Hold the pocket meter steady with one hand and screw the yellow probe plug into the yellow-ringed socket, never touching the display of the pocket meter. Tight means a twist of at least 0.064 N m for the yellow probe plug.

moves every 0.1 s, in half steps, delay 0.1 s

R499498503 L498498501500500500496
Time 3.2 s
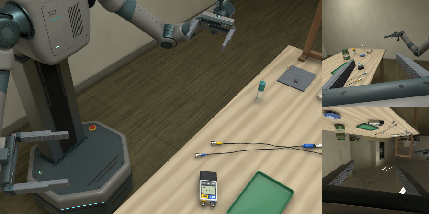C541 R442660385598507517484483597128e351714429 L541656518460507409409492540128e509702613

L498504490502500499500
L497514469505498496492
R498498501 L497528439511496494500
L495540410518494491496
L494546391522492490500
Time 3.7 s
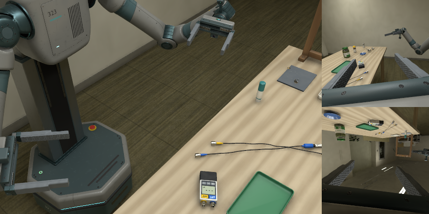C541 R442660385598507517484483597128e351714429 L541659511461512409408493538115e510702611

L496548382524490489496
L495548381524490489500e518490427
L497546380524490489495
L497546380524490489500
L497544380524490489496
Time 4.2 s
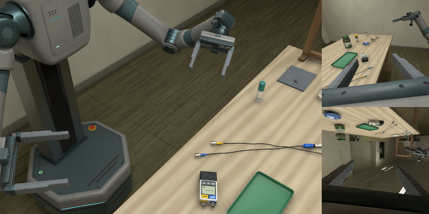C541 R442660385598507517484483597128e351714429 L540670486468530410405493532106e514700598

L497546380524490489500
L497546380524490489495
L497546380524490489500e508476399
L497546382524490491496
L496546382524490491500
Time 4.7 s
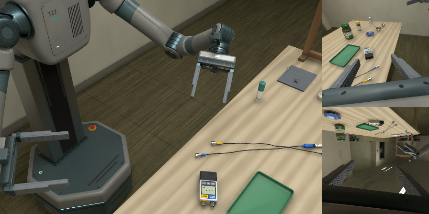C541 R441660385598507517484483597128e350714429 L540680459476547415403495525093e518695579

L496548382524490491496
L496550384524490491500
L497554386524490491495
L498558388524490491500
L497562393524490491500e473454386
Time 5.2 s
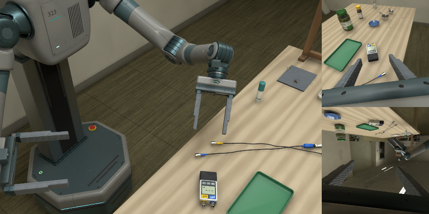C541 R441660385598507517484483597128e350714429 L539691434484563424402497518084e518687557

L497564403523492492500
L497566420521492492500
L498560443517492494500
L499552462513494495500
L499536481
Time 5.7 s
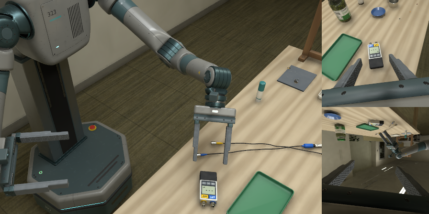C541 R441660385598507517484483597128e350714429 L539705415491575434401499513084e512678536

hold
L498506501502498499500
hold
hold
hold
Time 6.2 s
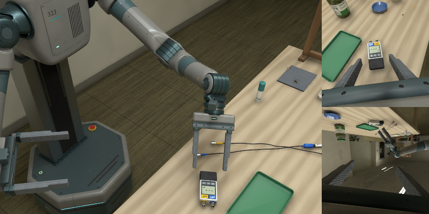C541 R441660385598507517484483597128e350714429 L539709414493577436401500511084e511677533

hold
hold
L499496504
hold
L499496504
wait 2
L499516496498500501485
L497536491
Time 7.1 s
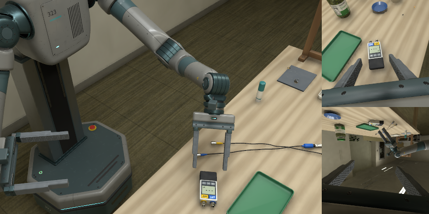C541 R441660385598507517484483597128e350714429 L539709414493577436401500511082e511677533

L496554484
L498556484499500498500
L500546487
L497532492
L499516496
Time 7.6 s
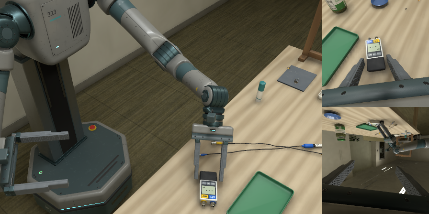C541 R441660385598507517484483597128e350714429 L538719411492577436401500512069e508678530

hold
hold
L499498503500498500460
L499498503500500500460
L499498503500500500460
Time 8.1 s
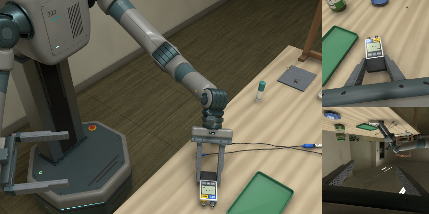C541 R441660385598507517484483597128e350714429 L538721410493577436401500511055e507679530

L499498503500500500490
L499496503500500500490
L499486503500500500490
R504500505499500503492 L499472504
R526510520497500510500 L504456511497502499500
R552522537496500518484 L510448522494504496500e514502516
R579534554495500527500 L518450538492506495500
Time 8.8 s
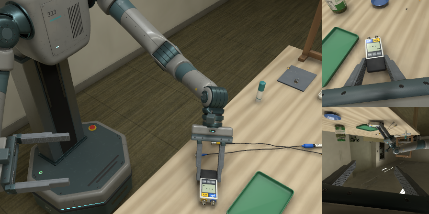C541 R442660385598508517484483597120e350714429 L538719410493577436401500511055e508678530

R595540563493500534492 L526456554489508493500
R601542567493498539500e538472458 L532464565489510493500
R602542569494498541493e553468453 L534474571489510493500
R602540569493500539500e570464451 L535480572489510493500
R603540567491500539492e583462453 L537484574489510493500
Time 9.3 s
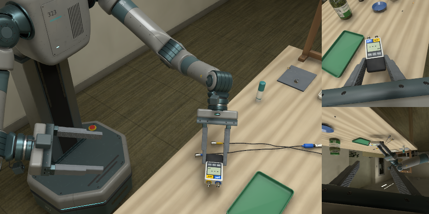C541 R462669398593533517487484598097e356710422 L544710421493573432402507517055e513682542

R601538567491500539500e599460456 L536486574489510493500
R601536567491500539492e616458462 L536488574490508495500
R602536569493500539500e628456471 L537490574490508495500
R602536569493500539492e638454482 L537492574490508495500
R602536569492498541500e647452493 L537492574489510493500
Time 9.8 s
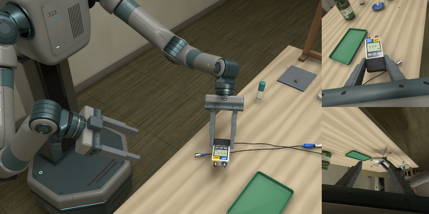C541 R485678412579559515492486599081e377702413 L552708436492568427403513522055e518687557

R599534568491498539492e641444495 L536494574489510493500
R599532568491498539500e631428491 L536492574487510494500
R597534567491500539492e623418492 L536494574488508496500
R597534567493500539500e622408496 L536494574488508496500
R597536567493500539493e625408510 L536494574490508495500
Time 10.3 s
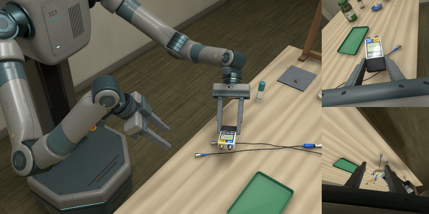C541 R507686426558581512494490599057e406689411 L560707451489562422406519528055e520690571

R596538565493500539500e628406524 L535494572490508495500
R596538565492500537492e630408540 L535492572490508495500
R593540564492500537500 L536492574488510496500
R591542563492500537492 L535492572488510496500
R588546560492498537500 L534492571488508496500
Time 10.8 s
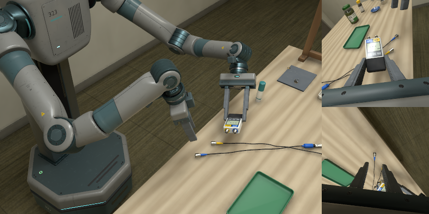C541 R528695440531595507496494600042e433669417 L568706467486556418408524532055e521691583

R583548557491498535500 L530492566490508495500
R569552549492500531500 L528490560490506497500
R556554541494500525500 L524490553490506497500
R537552531495500521500 L520490544492506496500
R522548520495500517500 L515492535495504498500
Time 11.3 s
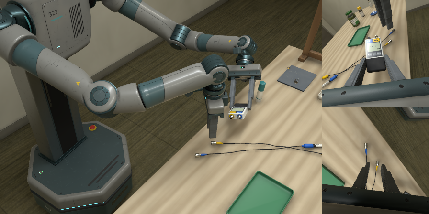C541 R545706451505600502497499600034e458655441 L576704481483550415411529535055e522690591

R509538512498500511500 L509492524496504499500
hold
hold
hold
hold
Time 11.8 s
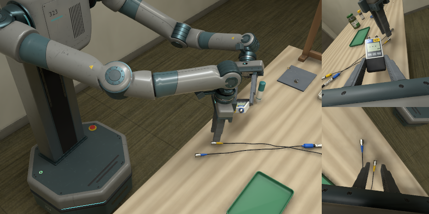C541 R549713453496600500497500600034e465650453 L578704486481547414412531536055e523689593

hold
hold
hold
R494498500
R492496501 L495496498
R490496502
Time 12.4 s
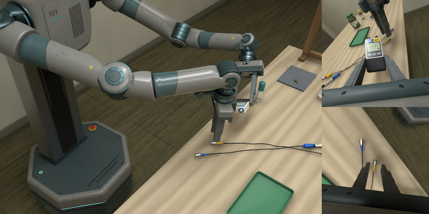C541 R549714454497600500497500600034e465650453 L578704486481547414412531536055e523689593

L495496498
hold
hold
hold
R496512499500498500491
R497530497
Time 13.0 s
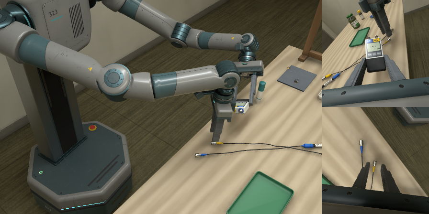C541 R548713454497600500497500600034e465651452 L578704486481547414412531536055e523689593

R495544498
R497546497
R495538498
R496526499
R496514499
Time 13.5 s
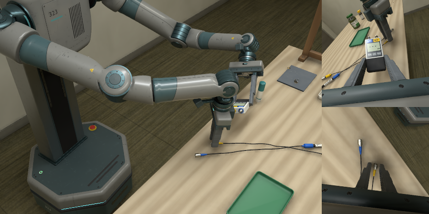C541 R548722453496600500496500600025e465654454 L578704486481547414412531536055e523689593

hold
hold
R496496501499500498475
hold
hold
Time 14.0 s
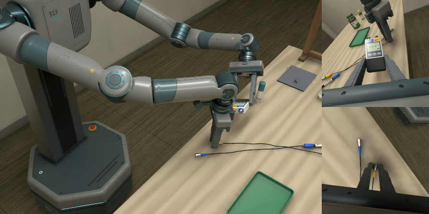C541 R548724453497600500496500600014e465655455 L578704486481547414412531536055e523689593

R494498500500500500500
R494496500
R494486500
R496474499500502500500
R496470501503512497500
R496472501507522495500
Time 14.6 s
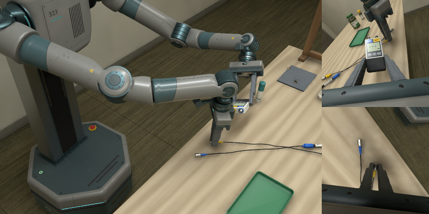C541 R548721453497600500497500600014e464654454 L578704486481547414412531536055e523689593

R497474503508534493500
R499472503510540492500
R502470506511544490500e484518480 L497496499
R501470504510546488500
R502470506509546488500
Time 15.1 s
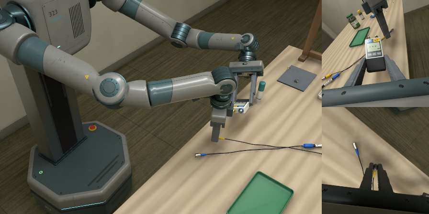C541 R549716454504600506523493597014e462656448 L578704486481547414412531536055e523689593

R503472503508546486500
R506470504508546486500
R506472504508546486500
R508470504506546487500
R508470504503544486500
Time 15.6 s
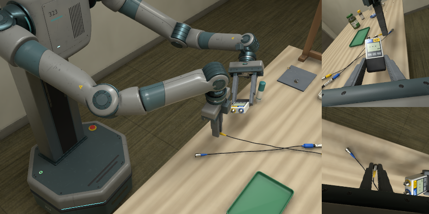C541 R551710455516598508554484583014e457662443 L578704486481547414412531536055e523689593

R508470504503544486500
R508472505503546484500
R510472505501546485500
R511472507499546485500
R511474507499544485500e499506504
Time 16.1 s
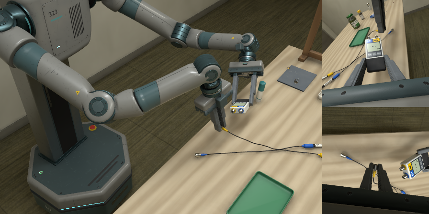C541 R553704456528596502576476560014e454666441 L578704486481547414412531536055e523689593

R511474507499546485500e501500502
R511474507496546484500e505492502
R514474508496546484500e507484502 L497496499
R512478510495544485500e513478506
R512480510495544487500e517468506
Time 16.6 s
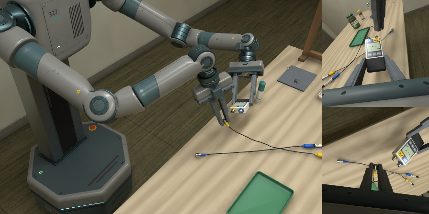C541 R557699457537592489589468532014e454666441 L578704486481547414412531536055e523689593

R513482512493544488500e520458508 L497496499501498497500
R513484512493546488500e524452513
R511488513491546488500e529448521
R509490514491546488500e531444527
R509492514490546489500e533444537
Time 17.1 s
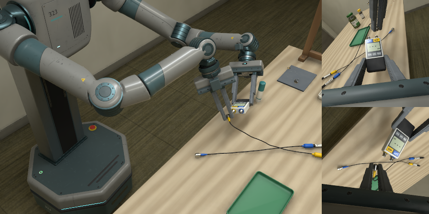C541 R560697460539587471592460503014e458658443 L578704485482548414412532536055e523689593

R509494514490544489500e535454549
R507496512490542491500e533460556
R504498511491536493500e531466555 Le500500487
R502498510492528495500e525476551
R500498506494520496500
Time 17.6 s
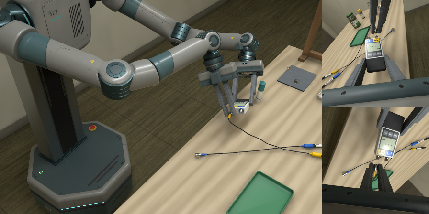C541 R562696463534583455587454481014e465648452 L578704485482548414412532536055e523689593

R497498503497512497500
hold
hold
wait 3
R500498500 L498496501
R500498500500502500500
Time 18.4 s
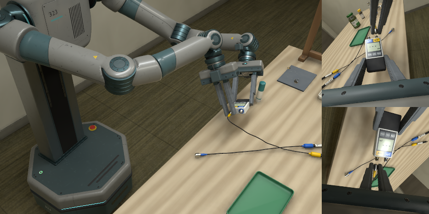C541 R562697464531581449584452474014e467646456 L578704485482548414412532536055e523690593

hold
R497496499
hold
hold
R499500503502498499500
R500502506
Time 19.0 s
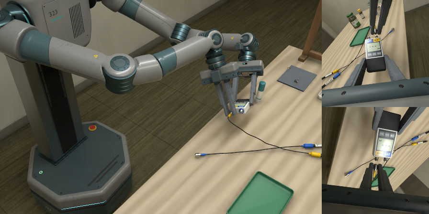C541 R563697463530581449583452473014e467646457 L578704485482548414412532536055e523690593

R501504508
R501502508502500499500
hold
R499498503
hold
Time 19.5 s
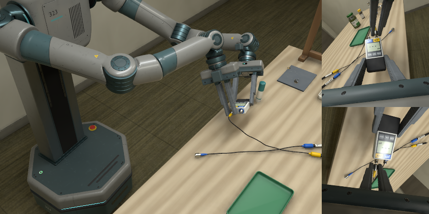C541 R564697465531581450584452473014e468646458 L578704485482548414412532536055e523690593

R498498501
hold
hold
hold
R496498501
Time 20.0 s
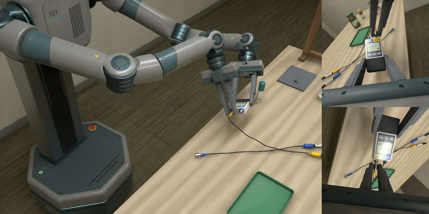C541 R564698465531581450583452473014e468646458 L578704485482548414412532536055e523690593

hold
R497500503
R498500505
R500500506
R501500508499500498500
R501500508
R501500508
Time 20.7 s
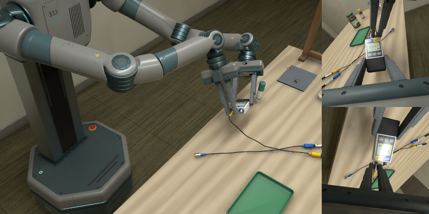C541 R564698466531581450583452473014e468646459 L578704485482548414412532536055e523690593

R500500506
hold
hold
hold
R497498503500500500510
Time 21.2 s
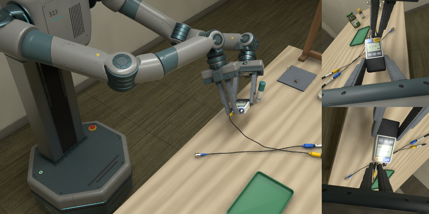C541 R565698467531581450583451473014e468647460 L578704486482548414412532536055e523690593

R497498503500500500509
hold
hold
R497496499506498498500
R494496496513492495500
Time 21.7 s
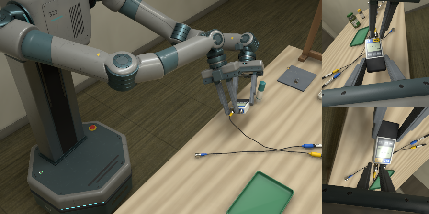C541 R565699467531581450583452473023e469647461 L578704485482548414412532536055e523690593

R494496496523488492500
R494496494531482491500
R495496498536480489500
R497494499538478488500
R496496501539476486503
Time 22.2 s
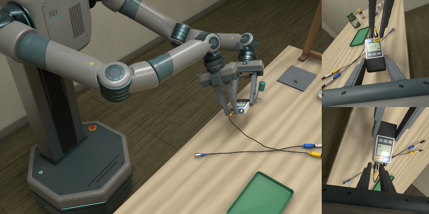C541 R564698467538585464583452473023e464649449 L578704485482548414412532536055e523690593

R498496501539476486500
R496496499539476486500
R498496501540476488500
R496496501540476488500
R497496499542478487500
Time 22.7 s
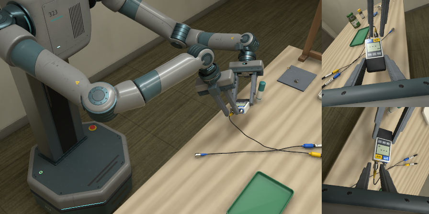C541 R564698467550587500583452473026e454657434 L578704485482548414412532536055e523690593

R497496499541478485500
R497496499541478485500
R496496501539476486500
R496496501539476486500
R498496501539478486500
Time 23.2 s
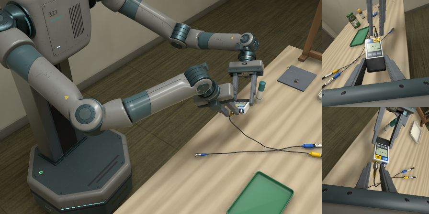C541 R564698467555576534583452473026e446666428 L578704485482548414412532536055e523690593

R497496499539478486500
R496496501540478488500
R496496501540476488500
R496496501539476486500
R496496501539478486500
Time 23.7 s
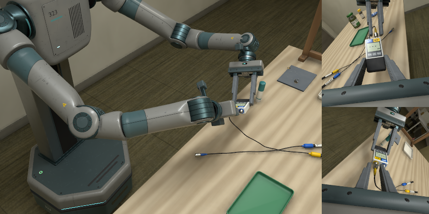C541 R564698467553557563584452473026e444672431 L578704485482548414412532536055e523690593

R496498501538480486500
R497496503532482488500
R497496503512478474497
R495496504484472444500
R492496503460466419500
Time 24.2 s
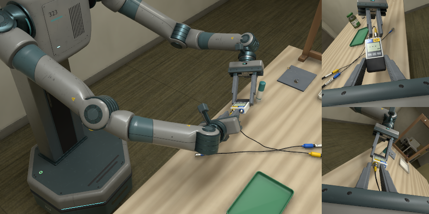C541 R565698467547535581583451473026e453668439 L578704485482548414412532536055e523690593

R492496501447464402500
R493494498443462397500
R494496500443460395500
R494496502443460395500
R494496502443460395500
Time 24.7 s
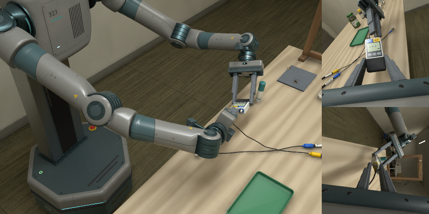C541 R565698467545531583532407518023e454666441 L578704485482548414412532536055e523690593

R494496500443462395500
R494496500445462395500
R494496500453466411500
R494496502467476440500
R494496502494496489477
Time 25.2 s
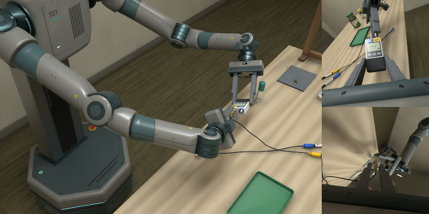C541 R565698467546531583454428552023e454667441 L578704485482548414412532536055e523690593

R492496503525516544500
R492498501546532585500
R494496500557540605500
R494496500560544612500
R494496500561544614500
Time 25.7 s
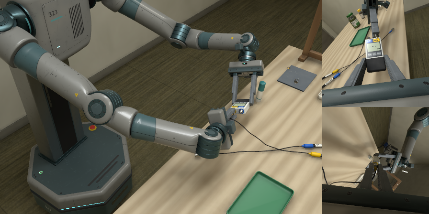C541 R565698467545531584483411543014e455666441 L578704485482548414412532536055e523690593

R492496501563544613500
R494496502563544613500
R494496502563544613500
R494494502563542615500
R494494502563544615500e510490511
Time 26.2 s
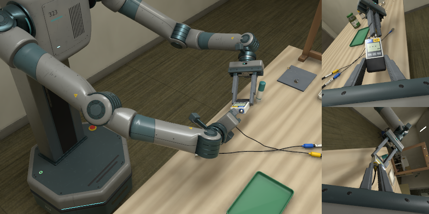C541 R565698467545532583565425493014e454666440 L578703485482548414412532536055e523690593

R494494502563544613500
R492496503563544613500
R494496500563544613500
R494494500563544613500
R494494500563544613500
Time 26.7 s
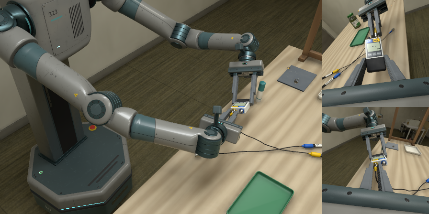C541 R565698468545532583586510450014e454666440 L578704485482548414412532535055e523690593

R494496502556538601500
R494496500543530576500
R496494501526518548500 L496498501500502500500
R494496502513510525500
hold
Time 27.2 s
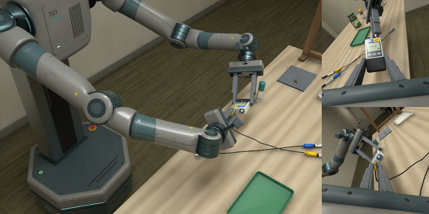C541 R565698468545532583542575449014e454665440 L578704485483548414412531535055e522690593

R494496500
hold
hold
R494494500479486459510
R494494500458472420508
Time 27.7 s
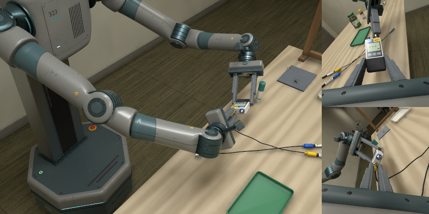C541 R565698468545532584539577450014e454665440 L578704485483547414412531535055e522690593

R494496500444460393500
R494498502439456386500
R494496502436456383500
R494496502436456383500
R492498501436456383500
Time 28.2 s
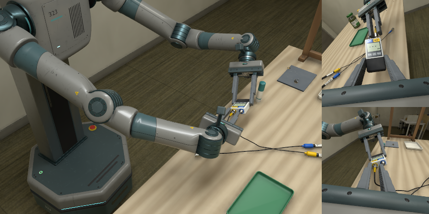C541 R565697468545532584588502452022e455664441 L578704486482548414412531536055e523690593

R492496501438456382500
R492496501438456382500
R494496500436456383500
R494496502436458383500
R494496502435456381500
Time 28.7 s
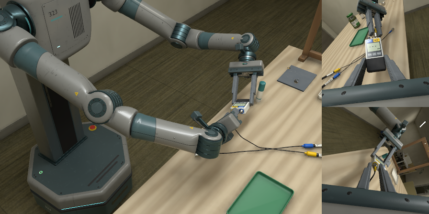C541 R565697467545532584559419499022e455665441 L578704485482548414412531536055e523690593

R492498501438456382500
R494496500438456382500
R494496502436456383500
R494496500440458388500
R492496501454468415500
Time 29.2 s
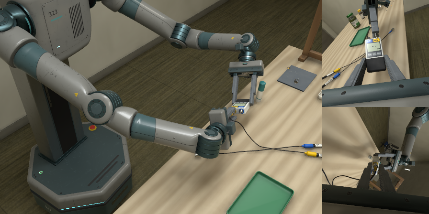C541 R565698467545532583471417547022e454665441 L578704486482548414412531536055e523690593

R492496501475482454478
R492496503507506512500
R494496502536524564500
R494496502555538597500e510494511
R494496502559542610500
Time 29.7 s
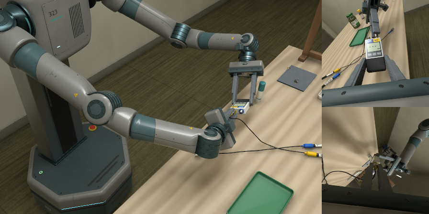C541 R565698467545531583466420549014e454666440 L578704485482548414412531536055e523690593

R492496503561542614500
R492496503563542613500
R494496500563544613500
R494496502563544613500
R494494502563544613500
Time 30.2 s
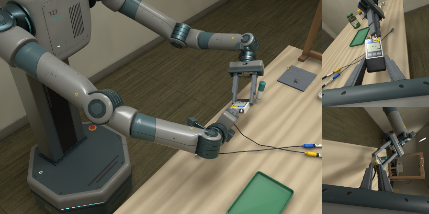C541 R565698467545532583552415504014e455665441 L578704486482548414412531536055e523689593

R494494502563544615500
R494494502563544615500
R494494502563544613500
R494494502563544613500
R494496502563544613500
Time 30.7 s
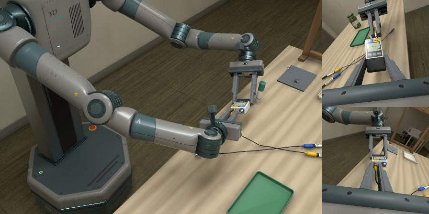C541 R565698467545532583589481459014e454665440 L578703486482547414412531535055e523690593

R494494502563544613500
R494494502561542610500
R494494502549534588500
R494496502536524564500
R494496502519514536500
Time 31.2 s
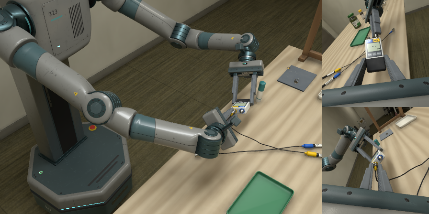C541 R565698467545532583552566446014e454665440 L578704485482547414412531535055e522690593

hold
hold
hold
hold
R494496502479486459510
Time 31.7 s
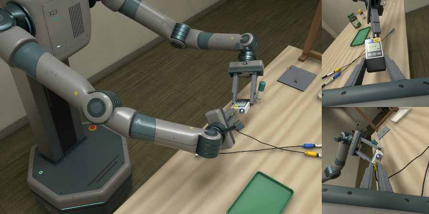C541 R565698467545532583538578450014e454665440 L578704485483547414412531535055e522690593

R494496502459472421509
R494496502442460393500
R494498500439456384500
R494496500436456383500
R494496502436456383500
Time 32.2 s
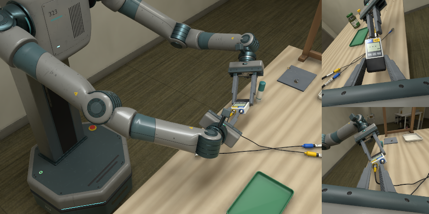C541 R565697467545532583578531446023e454665440 L578704485482548414412531536055e523690593

R494496502436456383500
R494496502436456383500e509498514
R494498502436456383500
R492498501438456382500
R494496500436456383500
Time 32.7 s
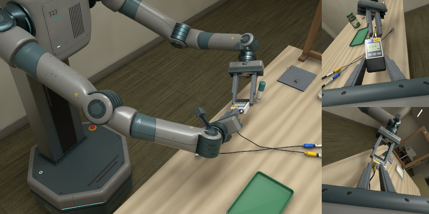C541 R565698468545532583571431488023e454666441 L578704486482548414412531536055e523690593

R494496500436456383500
R494496500436456383500
R494496500438456382500
R492496503438456382500
R492496503440458388500
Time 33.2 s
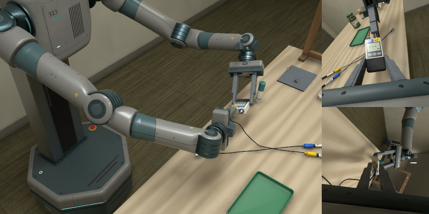C541 R565698467545532583490409540023e454666441 L578704485482548414412531536055e523690593

R492496501454468415500
R494496500475482454477
R494496502507506512500
R494496502534524564500
R494496502553538598500 L496496499
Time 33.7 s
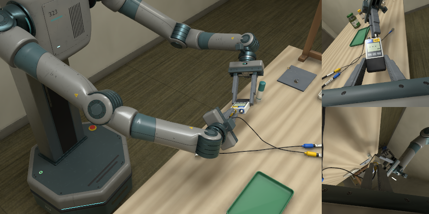C541 R565698467545532583448433553013e454666441 L578704486482548414412531536055e523690593

R494494502559542610500
R494496502563544613500
R494496502563544613500
R494496502563544613500
R494496502563544613500
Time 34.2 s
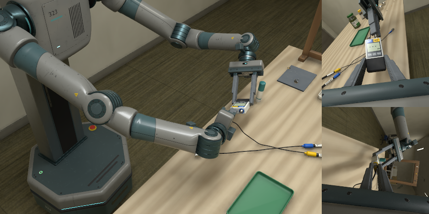C541 R565698467545531583536408515013e454665441 L578704486482548414412531536055e523690593

R494496502563544613500
R494496502563544613500
R494494502563544613500
R494494502563544613500e513492512
R494496502563542613500
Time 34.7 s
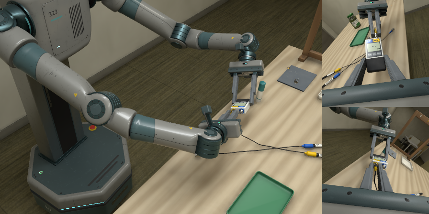C541 R565698467545532583587463467013e454666440 L578703486482548414412531536055e523690593

R495496504563544615500
R495496504563544615500
R494496502559542610500
R494496500549534588500
R494496502535524562500
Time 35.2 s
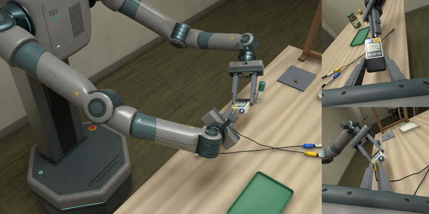C541 R565698467545532583558561446014e455665441 L578704486482547414412531535055e522690593

R494496502519514536500
hold
hold
hold
hold
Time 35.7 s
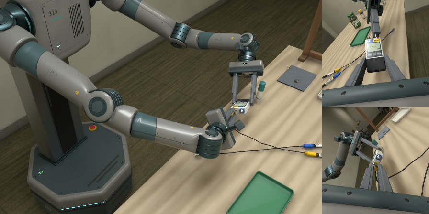C541 R565698467545532584538578450014e455664441 L578704486483547414412531535055e522690593

R494496502479486461510
R494496502459472421509
R492496503444460393500
R492498501439458384500
R492496501436456383500
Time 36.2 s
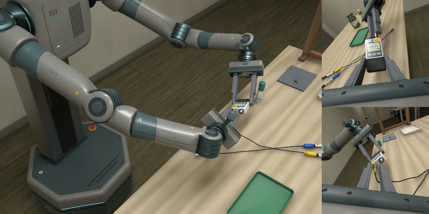C541 R565697468545531584573540445023e455664441 L578704485482548414412531536055e523689593

R492498501436456383500
R494496500436456383500
R494496502438456382500
R494496502438456382500
R494496502436456383500
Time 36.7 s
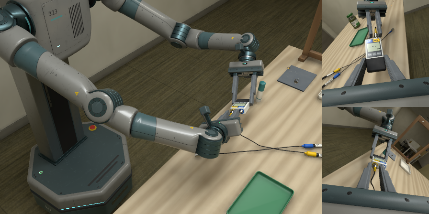C541 R565698467545532584584455472023e455665441 L578704485482548414412531536055e523689593

R492496503435456381500
R492496501435456381500
R492496501438456382500
R494496500438456382500
R494496502438456382500
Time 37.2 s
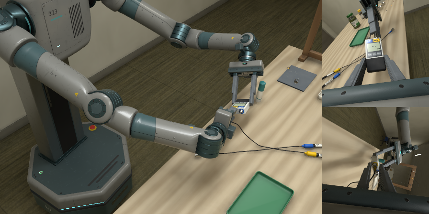C541 R565698467545532584508405531023e455665441 L578704485482548414412531536055e523689593

R494496502440458388500
R492496503454470415500
R492496501475484454477
R492498501507506512500
R494496500536524564500e510492509
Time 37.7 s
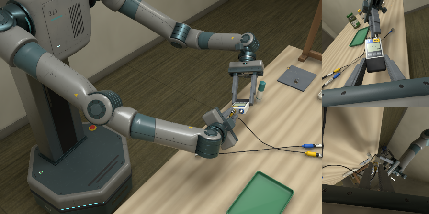C541 R565698467545532583446435554014e454666441 L578704485482548414412531536055e523689593

R494496502553536598500
R494496502559542610500
R494494502561544614500
R494496502563544613500
R494496500563544613500
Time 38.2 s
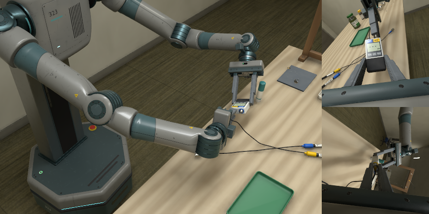C541 R565698468545532583519405526014e454666441 L578704486482547414412531536055e523690593

R494496502563544613500
R494494502563542615500
R494494502563542615500
R494494502563544613500
R492496503561544614500
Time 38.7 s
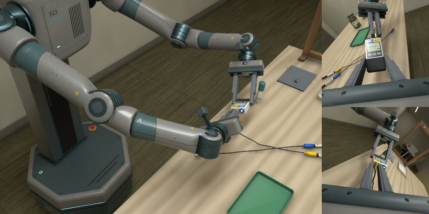C541 R565698467545531584584454472014e455665441 L578703486482547414412531535055e523690593

R492496503563544613500
R494494502563544613500
R496494501563544613500
R496494501559542610500
R494496502549534588500
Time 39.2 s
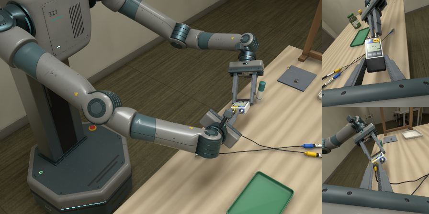C541 R565698468545532583569546445014e454665440 L578703485482547414412531535055e523690593

R494496502536526564500
R494496502519516536500
hold
hold
hold
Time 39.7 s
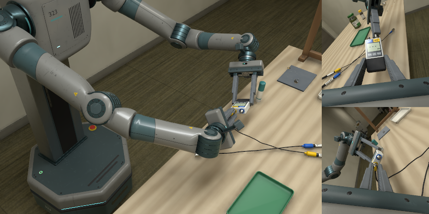C541 R565698468545532583538578450014e454665439 L578703485482547414412531535055e522690593

hold
R496496501479486461510
R496496501459470421509
R494496502442460393500
R492498503437456385500
R492498501436456383500
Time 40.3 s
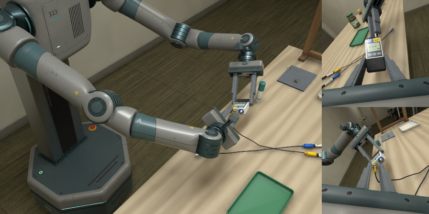C541 R565697468545531584568549445023e454664440 L578704485482548414412531536055e523690593

R494496500436456383500
R494496500438456382500e507496514
R494496502438456382500
R494498502436456383500
R494498502436456383500
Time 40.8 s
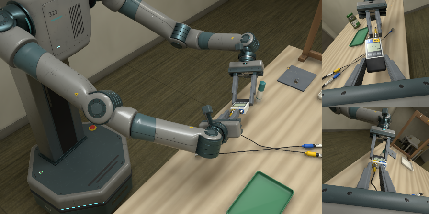C541 R565698468545531584584454472023e455665441 L578704485482548414412531536055e523690593

R492496501436456383500
R492496501436456383500
R494496500438456382500
R494496500438456382500
R494494502438456382500
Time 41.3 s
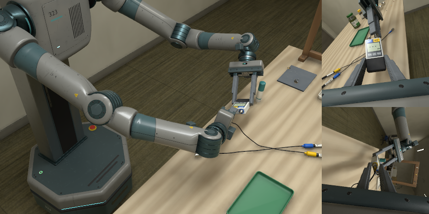C541 R565698468545532583517405527023e454666441 L578704485482548414412531536055e523690593

R492496503439458386500
R494496500454468415500
R494496500475484454477
R494496502507506512500
R492498503534524564500
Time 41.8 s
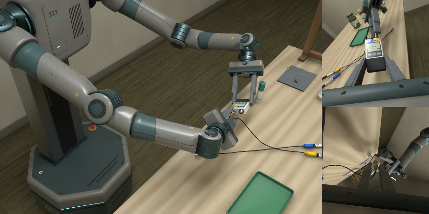C541 R565697467545531583446435554015e455666441 L578704485482548414412531536055e523690593

R492496501553536598500
R494496502559542610500
R494496502563544613500
R492496503563544613500
R492496503563544613500
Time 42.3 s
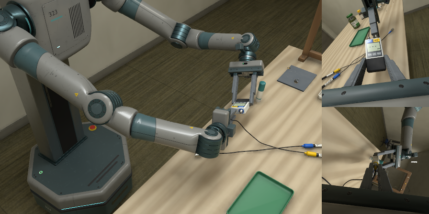C541 R565698468545532583510405531014e454666441 L578704486481548414412531536055e523690593

R492494503563542613500
R494494502563542615500e512486515
R495494504563544615500
R495494504563544613500
R494496502563544613500
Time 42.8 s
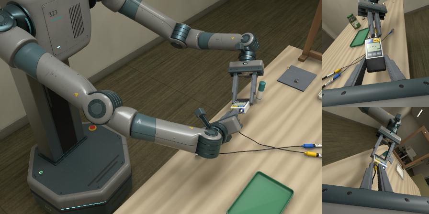C541 R565698468545532583581446477014e454666441 L578703486482547414412531536055e523690593

R494494500563544613500
R494494502563544613500
R494494502563544613500
R494494502561542610500
R496494501549534588500
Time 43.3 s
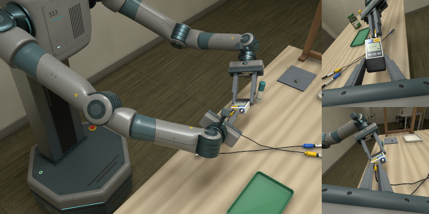C541 R565698468545532583575538445014e454666440 L578703486482547413412531535055e523690593

R496494501536526564500
R496494501519514536500
hold
hold
R494496502
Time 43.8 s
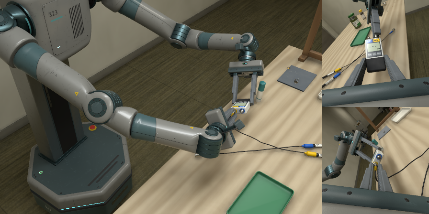C541 R565698468545532584538578450014e455665440 L578703485483547413411531535055e522690593

hold
hold
hold
hold
R496494501479486459510
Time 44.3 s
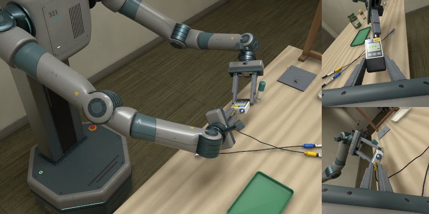C541 R565698468545532584538578450014e454665440 L578703486483547413412531535055e522690593

R496494501459472421509
R494498500444462393500
R492500501439458384500
R492498501436456383500
R494496502436456383500
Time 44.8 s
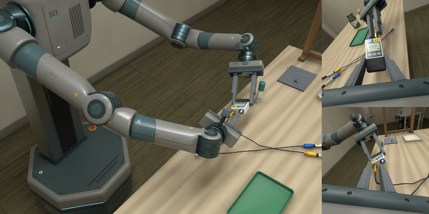C541 R565698468545531583582522447023e454666440 L578704485482548414412531536055e523690593

R494496502436456383500
R494496502436456383500
R494496500436456383500
R494496500436456383500
R494496500438456382500
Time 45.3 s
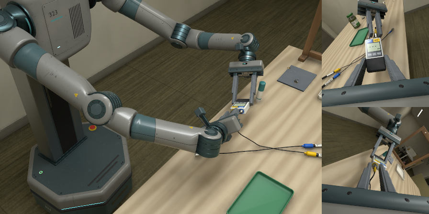C541 R565698468545532583571431488023e454666440 L578704486482548414412531536055e523690593

R494496502438456382500
R494496502436456383500
R494496500436456383500
R494498500436456383500
R494496500440458388500
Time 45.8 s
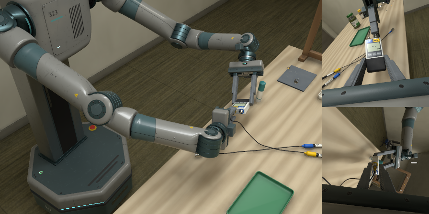C541 R565698468545532583490409540023e454666440 L578704486482548414412531536055e523690593

R492496503454468415500e511494513
R492496501475482454477
R492496503509504512500
R494496502536524564500
R494496502553538598500
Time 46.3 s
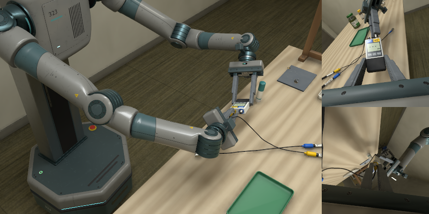C541 R565698468545531584453429552013e455666442 L578704486482548414412531536055e523690593

R494496502559542610500
R492496503561544614500
R492496503563544613500
R492496503563544613500
R494496502563542613500
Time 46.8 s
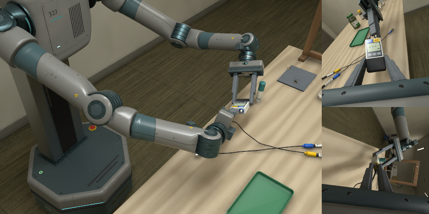C541 R565698468546532583536408515013e454666441 L578703486481547414412531536055e523690593

R494494502563542613500
R494494502563542615500
R492494503561544616500
R492494503563544613500
R494494502563544613500
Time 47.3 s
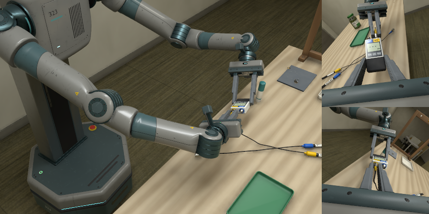C541 R565698468545532584587463467013e455665441 L578703486482547414412531536055e523690593

R494496502563544613500
R494494502563544613500
R494494502561542610500
R494496502549534588500
R494494502536524564500
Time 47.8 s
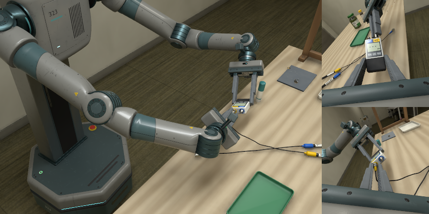C541 R565698468545532583558561446014e454665440 L578703485482547414412531535055e522690593

R494494502519514536500
hold
hold
hold
hold
R494496502479486461510
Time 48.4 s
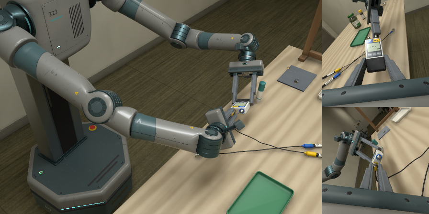C541 R565698468545532584538578450014e454665440 L578703485482547414412531535055e522690593

R494496502459472421509
R494496502444462393500
R494498500439458386500
R494496500437456385500
R494496502436456383500
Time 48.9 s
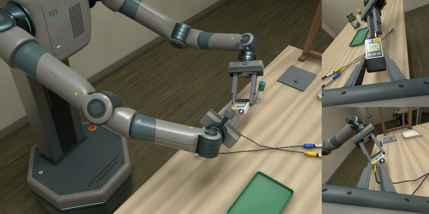C541 R565698468545531583573540445023e454665440 L578704485482548414412531536055e523690593

R494496502436456383500
R494498500436456383500
R494498500436456383500
R494496500436456383500
R492496501438456382500
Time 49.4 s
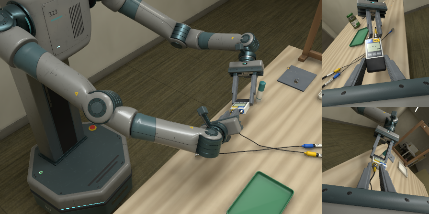C541 R565698468545532583577438482023e454665440 L578704485482548414412531536055e523690593

R492496501438456382500e507500512
R492496501437456380500
R494496502435456381500
R494496502436456383500
R494496502438458388500
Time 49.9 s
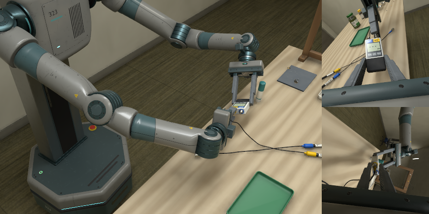C541 R565698468545531583498407536023e454666441 L578704485482548414412531536055e523690593

R494496502454468415500
R494496500475482454477
R494496500509506514500
R492494503536524564500
R492496503553538598500
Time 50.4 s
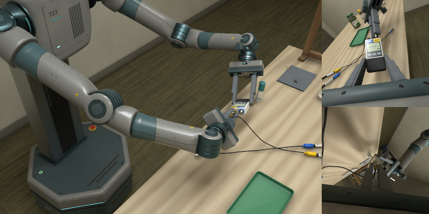C541 R565698467545532583448433553014e455666442 L578704485482548414412531536055e523690593

R492496503559542610500
R494496502563544613500
R494496502563544613500
R494494502563542613500
R494494502563542613500
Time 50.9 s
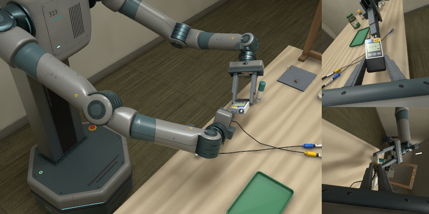C541 R565698468546531583528406520014e454666441 L578704486481547414412531536055e523690593

R492494503563542613500
R492496503563544615500
R492494503563544615500
R494494502563544613500
R494494502563544613500
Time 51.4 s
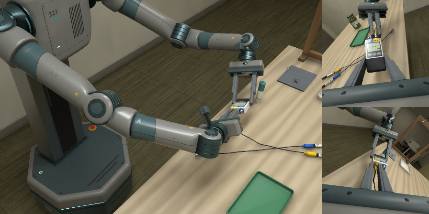C541 R565698468545532583584454472014e454666440 L578703486481547414412531536055e523690593

R494494502563544613500
R494494502563544613500e512492509
R494494502561542610500
R494494502549534588500
R494496502536526564500
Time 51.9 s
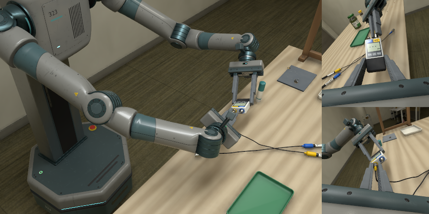C541 R565698468545532583563554445014e454665440 L578703485482547413412531535055e522690593

R496494501519514536500
hold
hold
R494496502
hold
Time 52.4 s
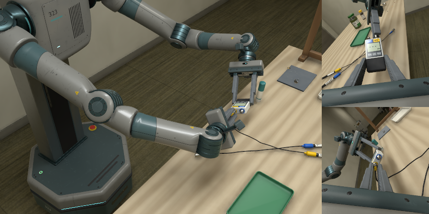C541 R565698468545532584538578450014e455664441 L578703486482547413412531535055e522690593

hold
hold
R496496499479486459510
R496494499458472420509
R494496500444462393500
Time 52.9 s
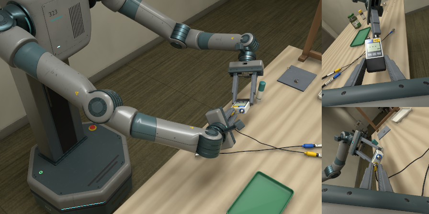C541 R565698468545532584543575449024e455664441 L578704486482547414412531535055e522690593

R492498501439458384500
R492498501436456383500
R494498502436456383500
R494496502436456383500
R494496502436456383500
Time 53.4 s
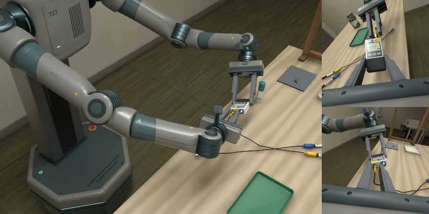C541 R565698468545531584589492455023e454665441 L578704485482548414412531536055e523690593

R492498501436456383500
R492498501436456383500
R494498500438456382500
R494496500438456382500
R494494500438456382500
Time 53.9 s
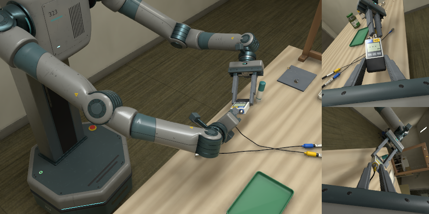C541 R565698468545532583551414505023e454665441 L578704485482548414412531536055e523690593

R492496501436456383500
R492496501436456383500
R492496503440458388500
R494496502454468415500
R494496502474482452477
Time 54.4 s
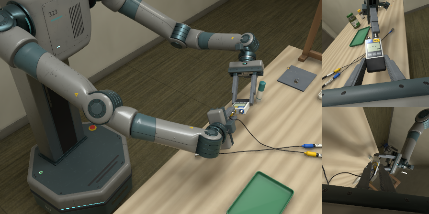C541 R565698468545532583463421550023e454665441 L578704485482548414412531536055e523690593

R494496500506504511500
R492496501532524559500
R492496501550536590500e507500508
R492496503557540603500e510498509
R494496502558540607500
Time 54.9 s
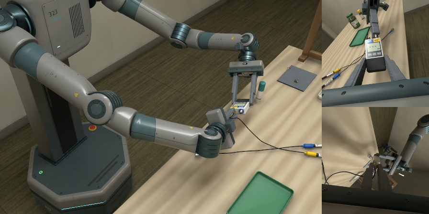C541 R565698467545532583472417547013e454666441 L578704485481548414412531536055e523690593

R492496503558540607500
R494494502558540607500
R492494503557540605500
R492494503557540605500
R492494503558540607500
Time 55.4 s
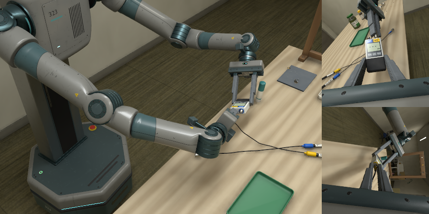C541 R565698467545532583552415504013e455666441 L578703486481547414412531536055e523690593

R494494502560540606500
R494494502560542606500
R494496502558542607500
R494496500558542607500
R494496500558540607500
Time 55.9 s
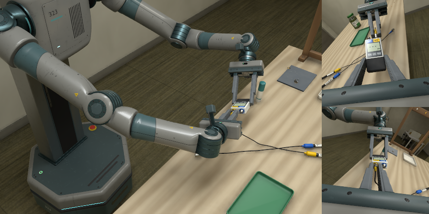C541 R565698468545532583589484458014e454666441 L578704486482547414412531536055e523690593

R494496500557540605500
R494496502551536594500
R494498500544530580500
R492496501533524562500
R492496503525518546500
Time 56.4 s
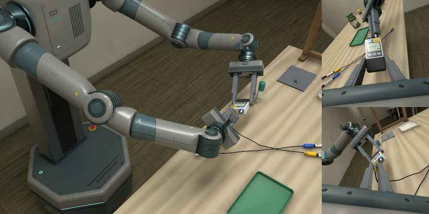C541 R565698468545531583557561446014e454665440 L578704485482548414412531536055e523690593

R492496503514510527500
hold
hold
R494496502501502502500
hold
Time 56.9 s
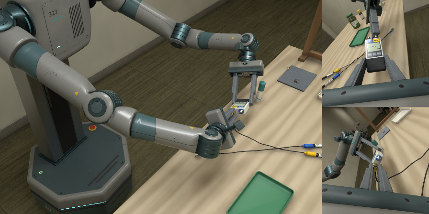C541 R565698468545532584539577450013e454665440 L578704486482548414412531536055e523690593

hold
hold
hold
hold
R492496503
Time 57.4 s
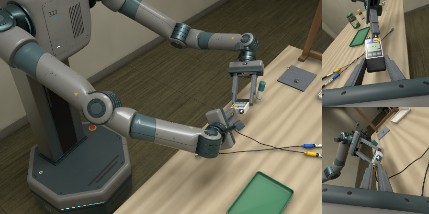C541 R565698468545532583538578450014e454665440 L578704485482548414412531536055e523690593

R489496504
R489494504
hold
hold
hold
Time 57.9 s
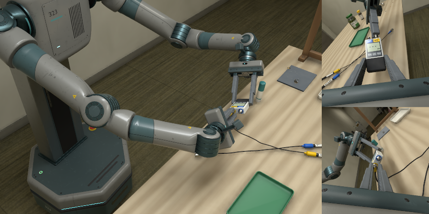C541 R565698468546532583537578449014e452667439 L578704486481548414413531537055e523689593

R492496503512506521500
R492496503523514540500
R494494502529518549500
R494494500525516544500
R494494500517510528500
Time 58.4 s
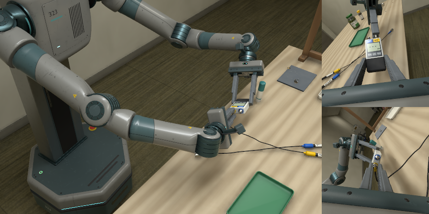C541 R564698468545532583520587456014e453667439 L578704486481547414412531537055e523689593

hold
hold
hold
hold
R492496503480486463510
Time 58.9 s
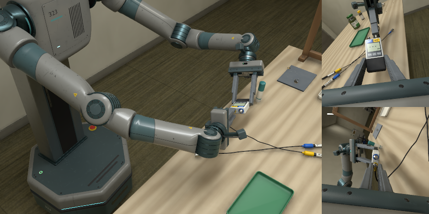C541 R564698468545531583507592461014e453666439 L578703486481547414412531536055e523690593

R492496503460472425509
R494498500444462399500
R494496500441460390500
R494496500439458386500
R494496500439458386500e509498514
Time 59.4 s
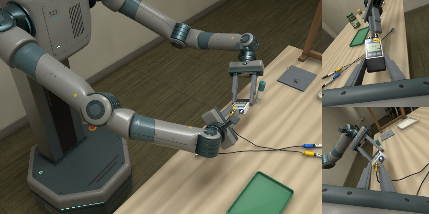C541 R564697468545531583563555445023e453666439 L578704486482548414412531536055e523690593

R494496500437458387500
R494498502439460392500
R494496502455470418500
R494496502475484456477
R494498502505502507500
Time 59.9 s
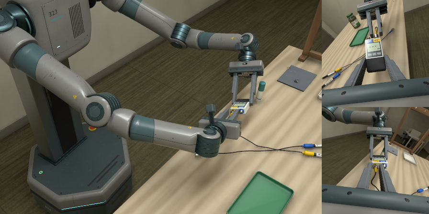C541 R564697468545532583589474462023e453668440 L578704486482548414412531536055e523690593

R496498501526518548500
R494498502540528575500
R494496502546532585500
R494496500549534587500
R494496500549534587500
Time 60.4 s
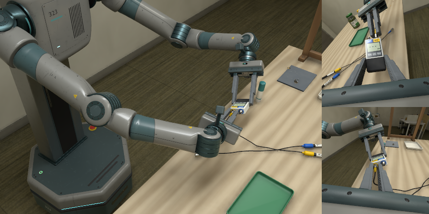C541 R564698468545532583583519448014e453667440 L578704486481548414412531537055e523689593

R492496503545530582500
R492496503539526573500
R492494503533522560500
R494494502525518546500
R494496502517510528500
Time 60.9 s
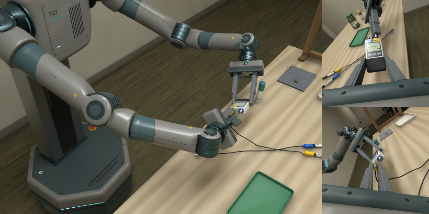C541 R565697468545532583546572448014e453666439 L578703486481547414412531537055e523689593

hold
R492496503
hold
hold
hold
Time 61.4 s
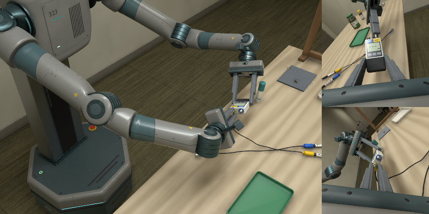C541 R565698468545531583538578450014e453666440 L578704486481547414412531536055e523690593

R492494503512508521500
R494494502522516543500
R494496502527520550500
R494494502524516542500
R492496503516510526500
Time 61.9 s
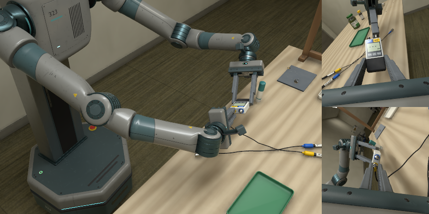C541 R565698468545532583516589457014e453666439 L578703486481547414412531537055e523689593

hold
hold
hold
hold
R494496502500500500521
hold
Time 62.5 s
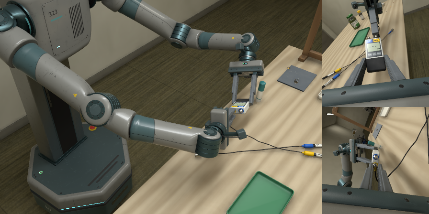C541 R564698468545532583507592461014e453666439 L578703486481547414412531537055e523690593

hold
hold
hold
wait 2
R491496499479486461511
R490494497459472423500
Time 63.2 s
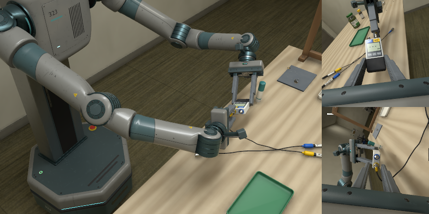C541 R565697468545532583508592461034e453666439 L578704485482548414412531536055e523690593

R490494497443460395500
R492494496439458386500
R492494496436456383500
R492496496436456383500
R492494496436456383500
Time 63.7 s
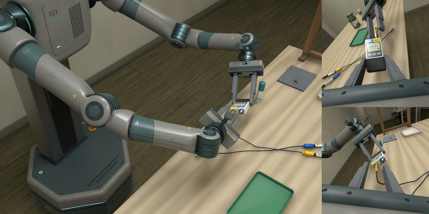C541 R564697467545531583576536445045e453667439 L578704486482548414412531536055e523690593

R491494493440458388515e508496510
R482482479455468416500e499498498
R470470460473480448500e484498480
R461444440482488468500
R456424431487492475500
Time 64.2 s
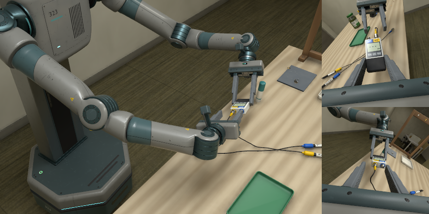C541 R561694462545532583587465466060e451668437 L578704486482548414412531536055e523690593

R460420436490492478500
R467434450492494484500 L497498499
R479458471 L495506493505496502500
L490514484513490506500
L483524470522484509500
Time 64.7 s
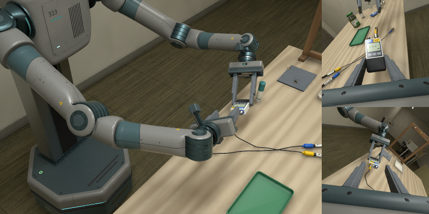C541 R555681451545532583583452473060e445665427 L578704485483549415411530535055e523690593

L477532461530480512500
L475538456533476516500
R496498499499500498500 L474542458534474517500
L479544465530476519500
L484544478527480516500
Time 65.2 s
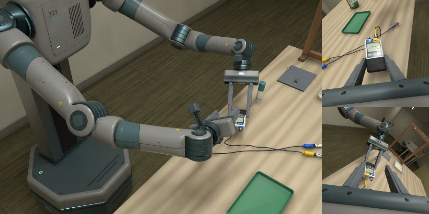C541 R555681451545532583583452473060e445665427 L573713477489566426404513525055e523688588

L490536489520484514500
L494528496515488512500
R494496502 L496520499509492507500
L496510501506496504500
L496504501
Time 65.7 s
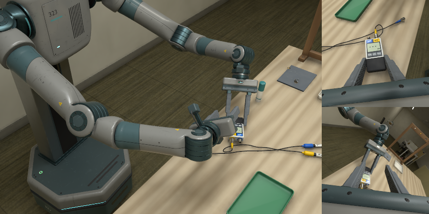C541 R555681451545532583583451473060e445665427 L572720474490574434401501516055e524687582

hold
hold
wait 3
R498498501
hold
R499498503
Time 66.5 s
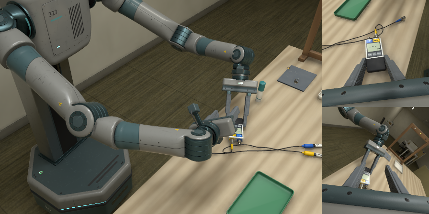C541 R555681451546532583583451473060e445665427 L572721474490575435401501516055e524687582

hold
hold
hold
L498498501500500500521
hold
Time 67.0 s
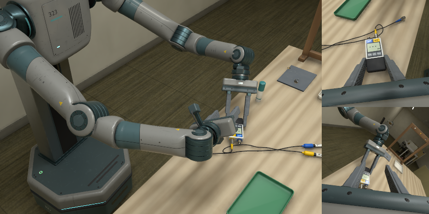C541 R555681451545532583583451473060e445665427 L572721475490575435401501516055e524687582

hold
hold
L498494501
L498480505e502498493
L500460513
L502436523
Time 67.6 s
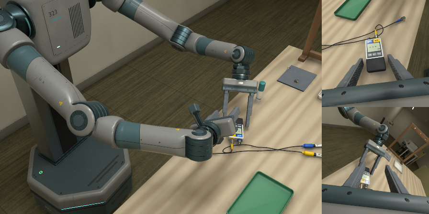C541 R555681451545532583583451473060e445665427 L572720475490575435401500516076e524687582

L503414533
L503400537
L503400537
L501414532
L500432523
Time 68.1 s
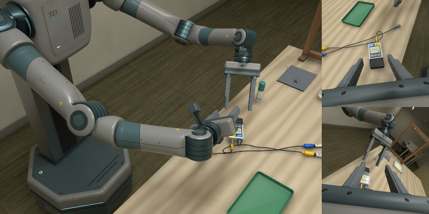C541 R555681451545532583583451473060e445665427 L573703481490575435401501516076e528681587

L499458515
hold
hold
hold
hold
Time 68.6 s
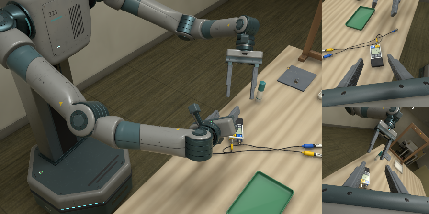C541 R555681451545532583583451473060e445665427 L574695484490575435401501516076e530677589

hold
hold
hold
hold
hold
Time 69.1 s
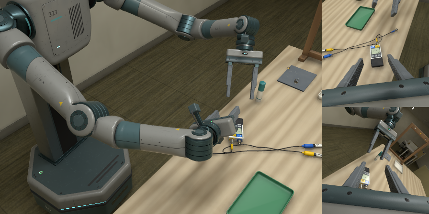C541 R555681451545532583583451473060e445665427 L574695484490575435401500516076e530677589

hold
hold
hold
hold
hold
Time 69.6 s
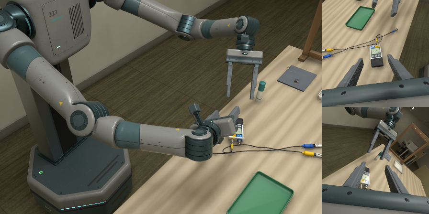C541 R555681451545532583583451473060e445665427 L574695484490575435401500516076e530677589

done
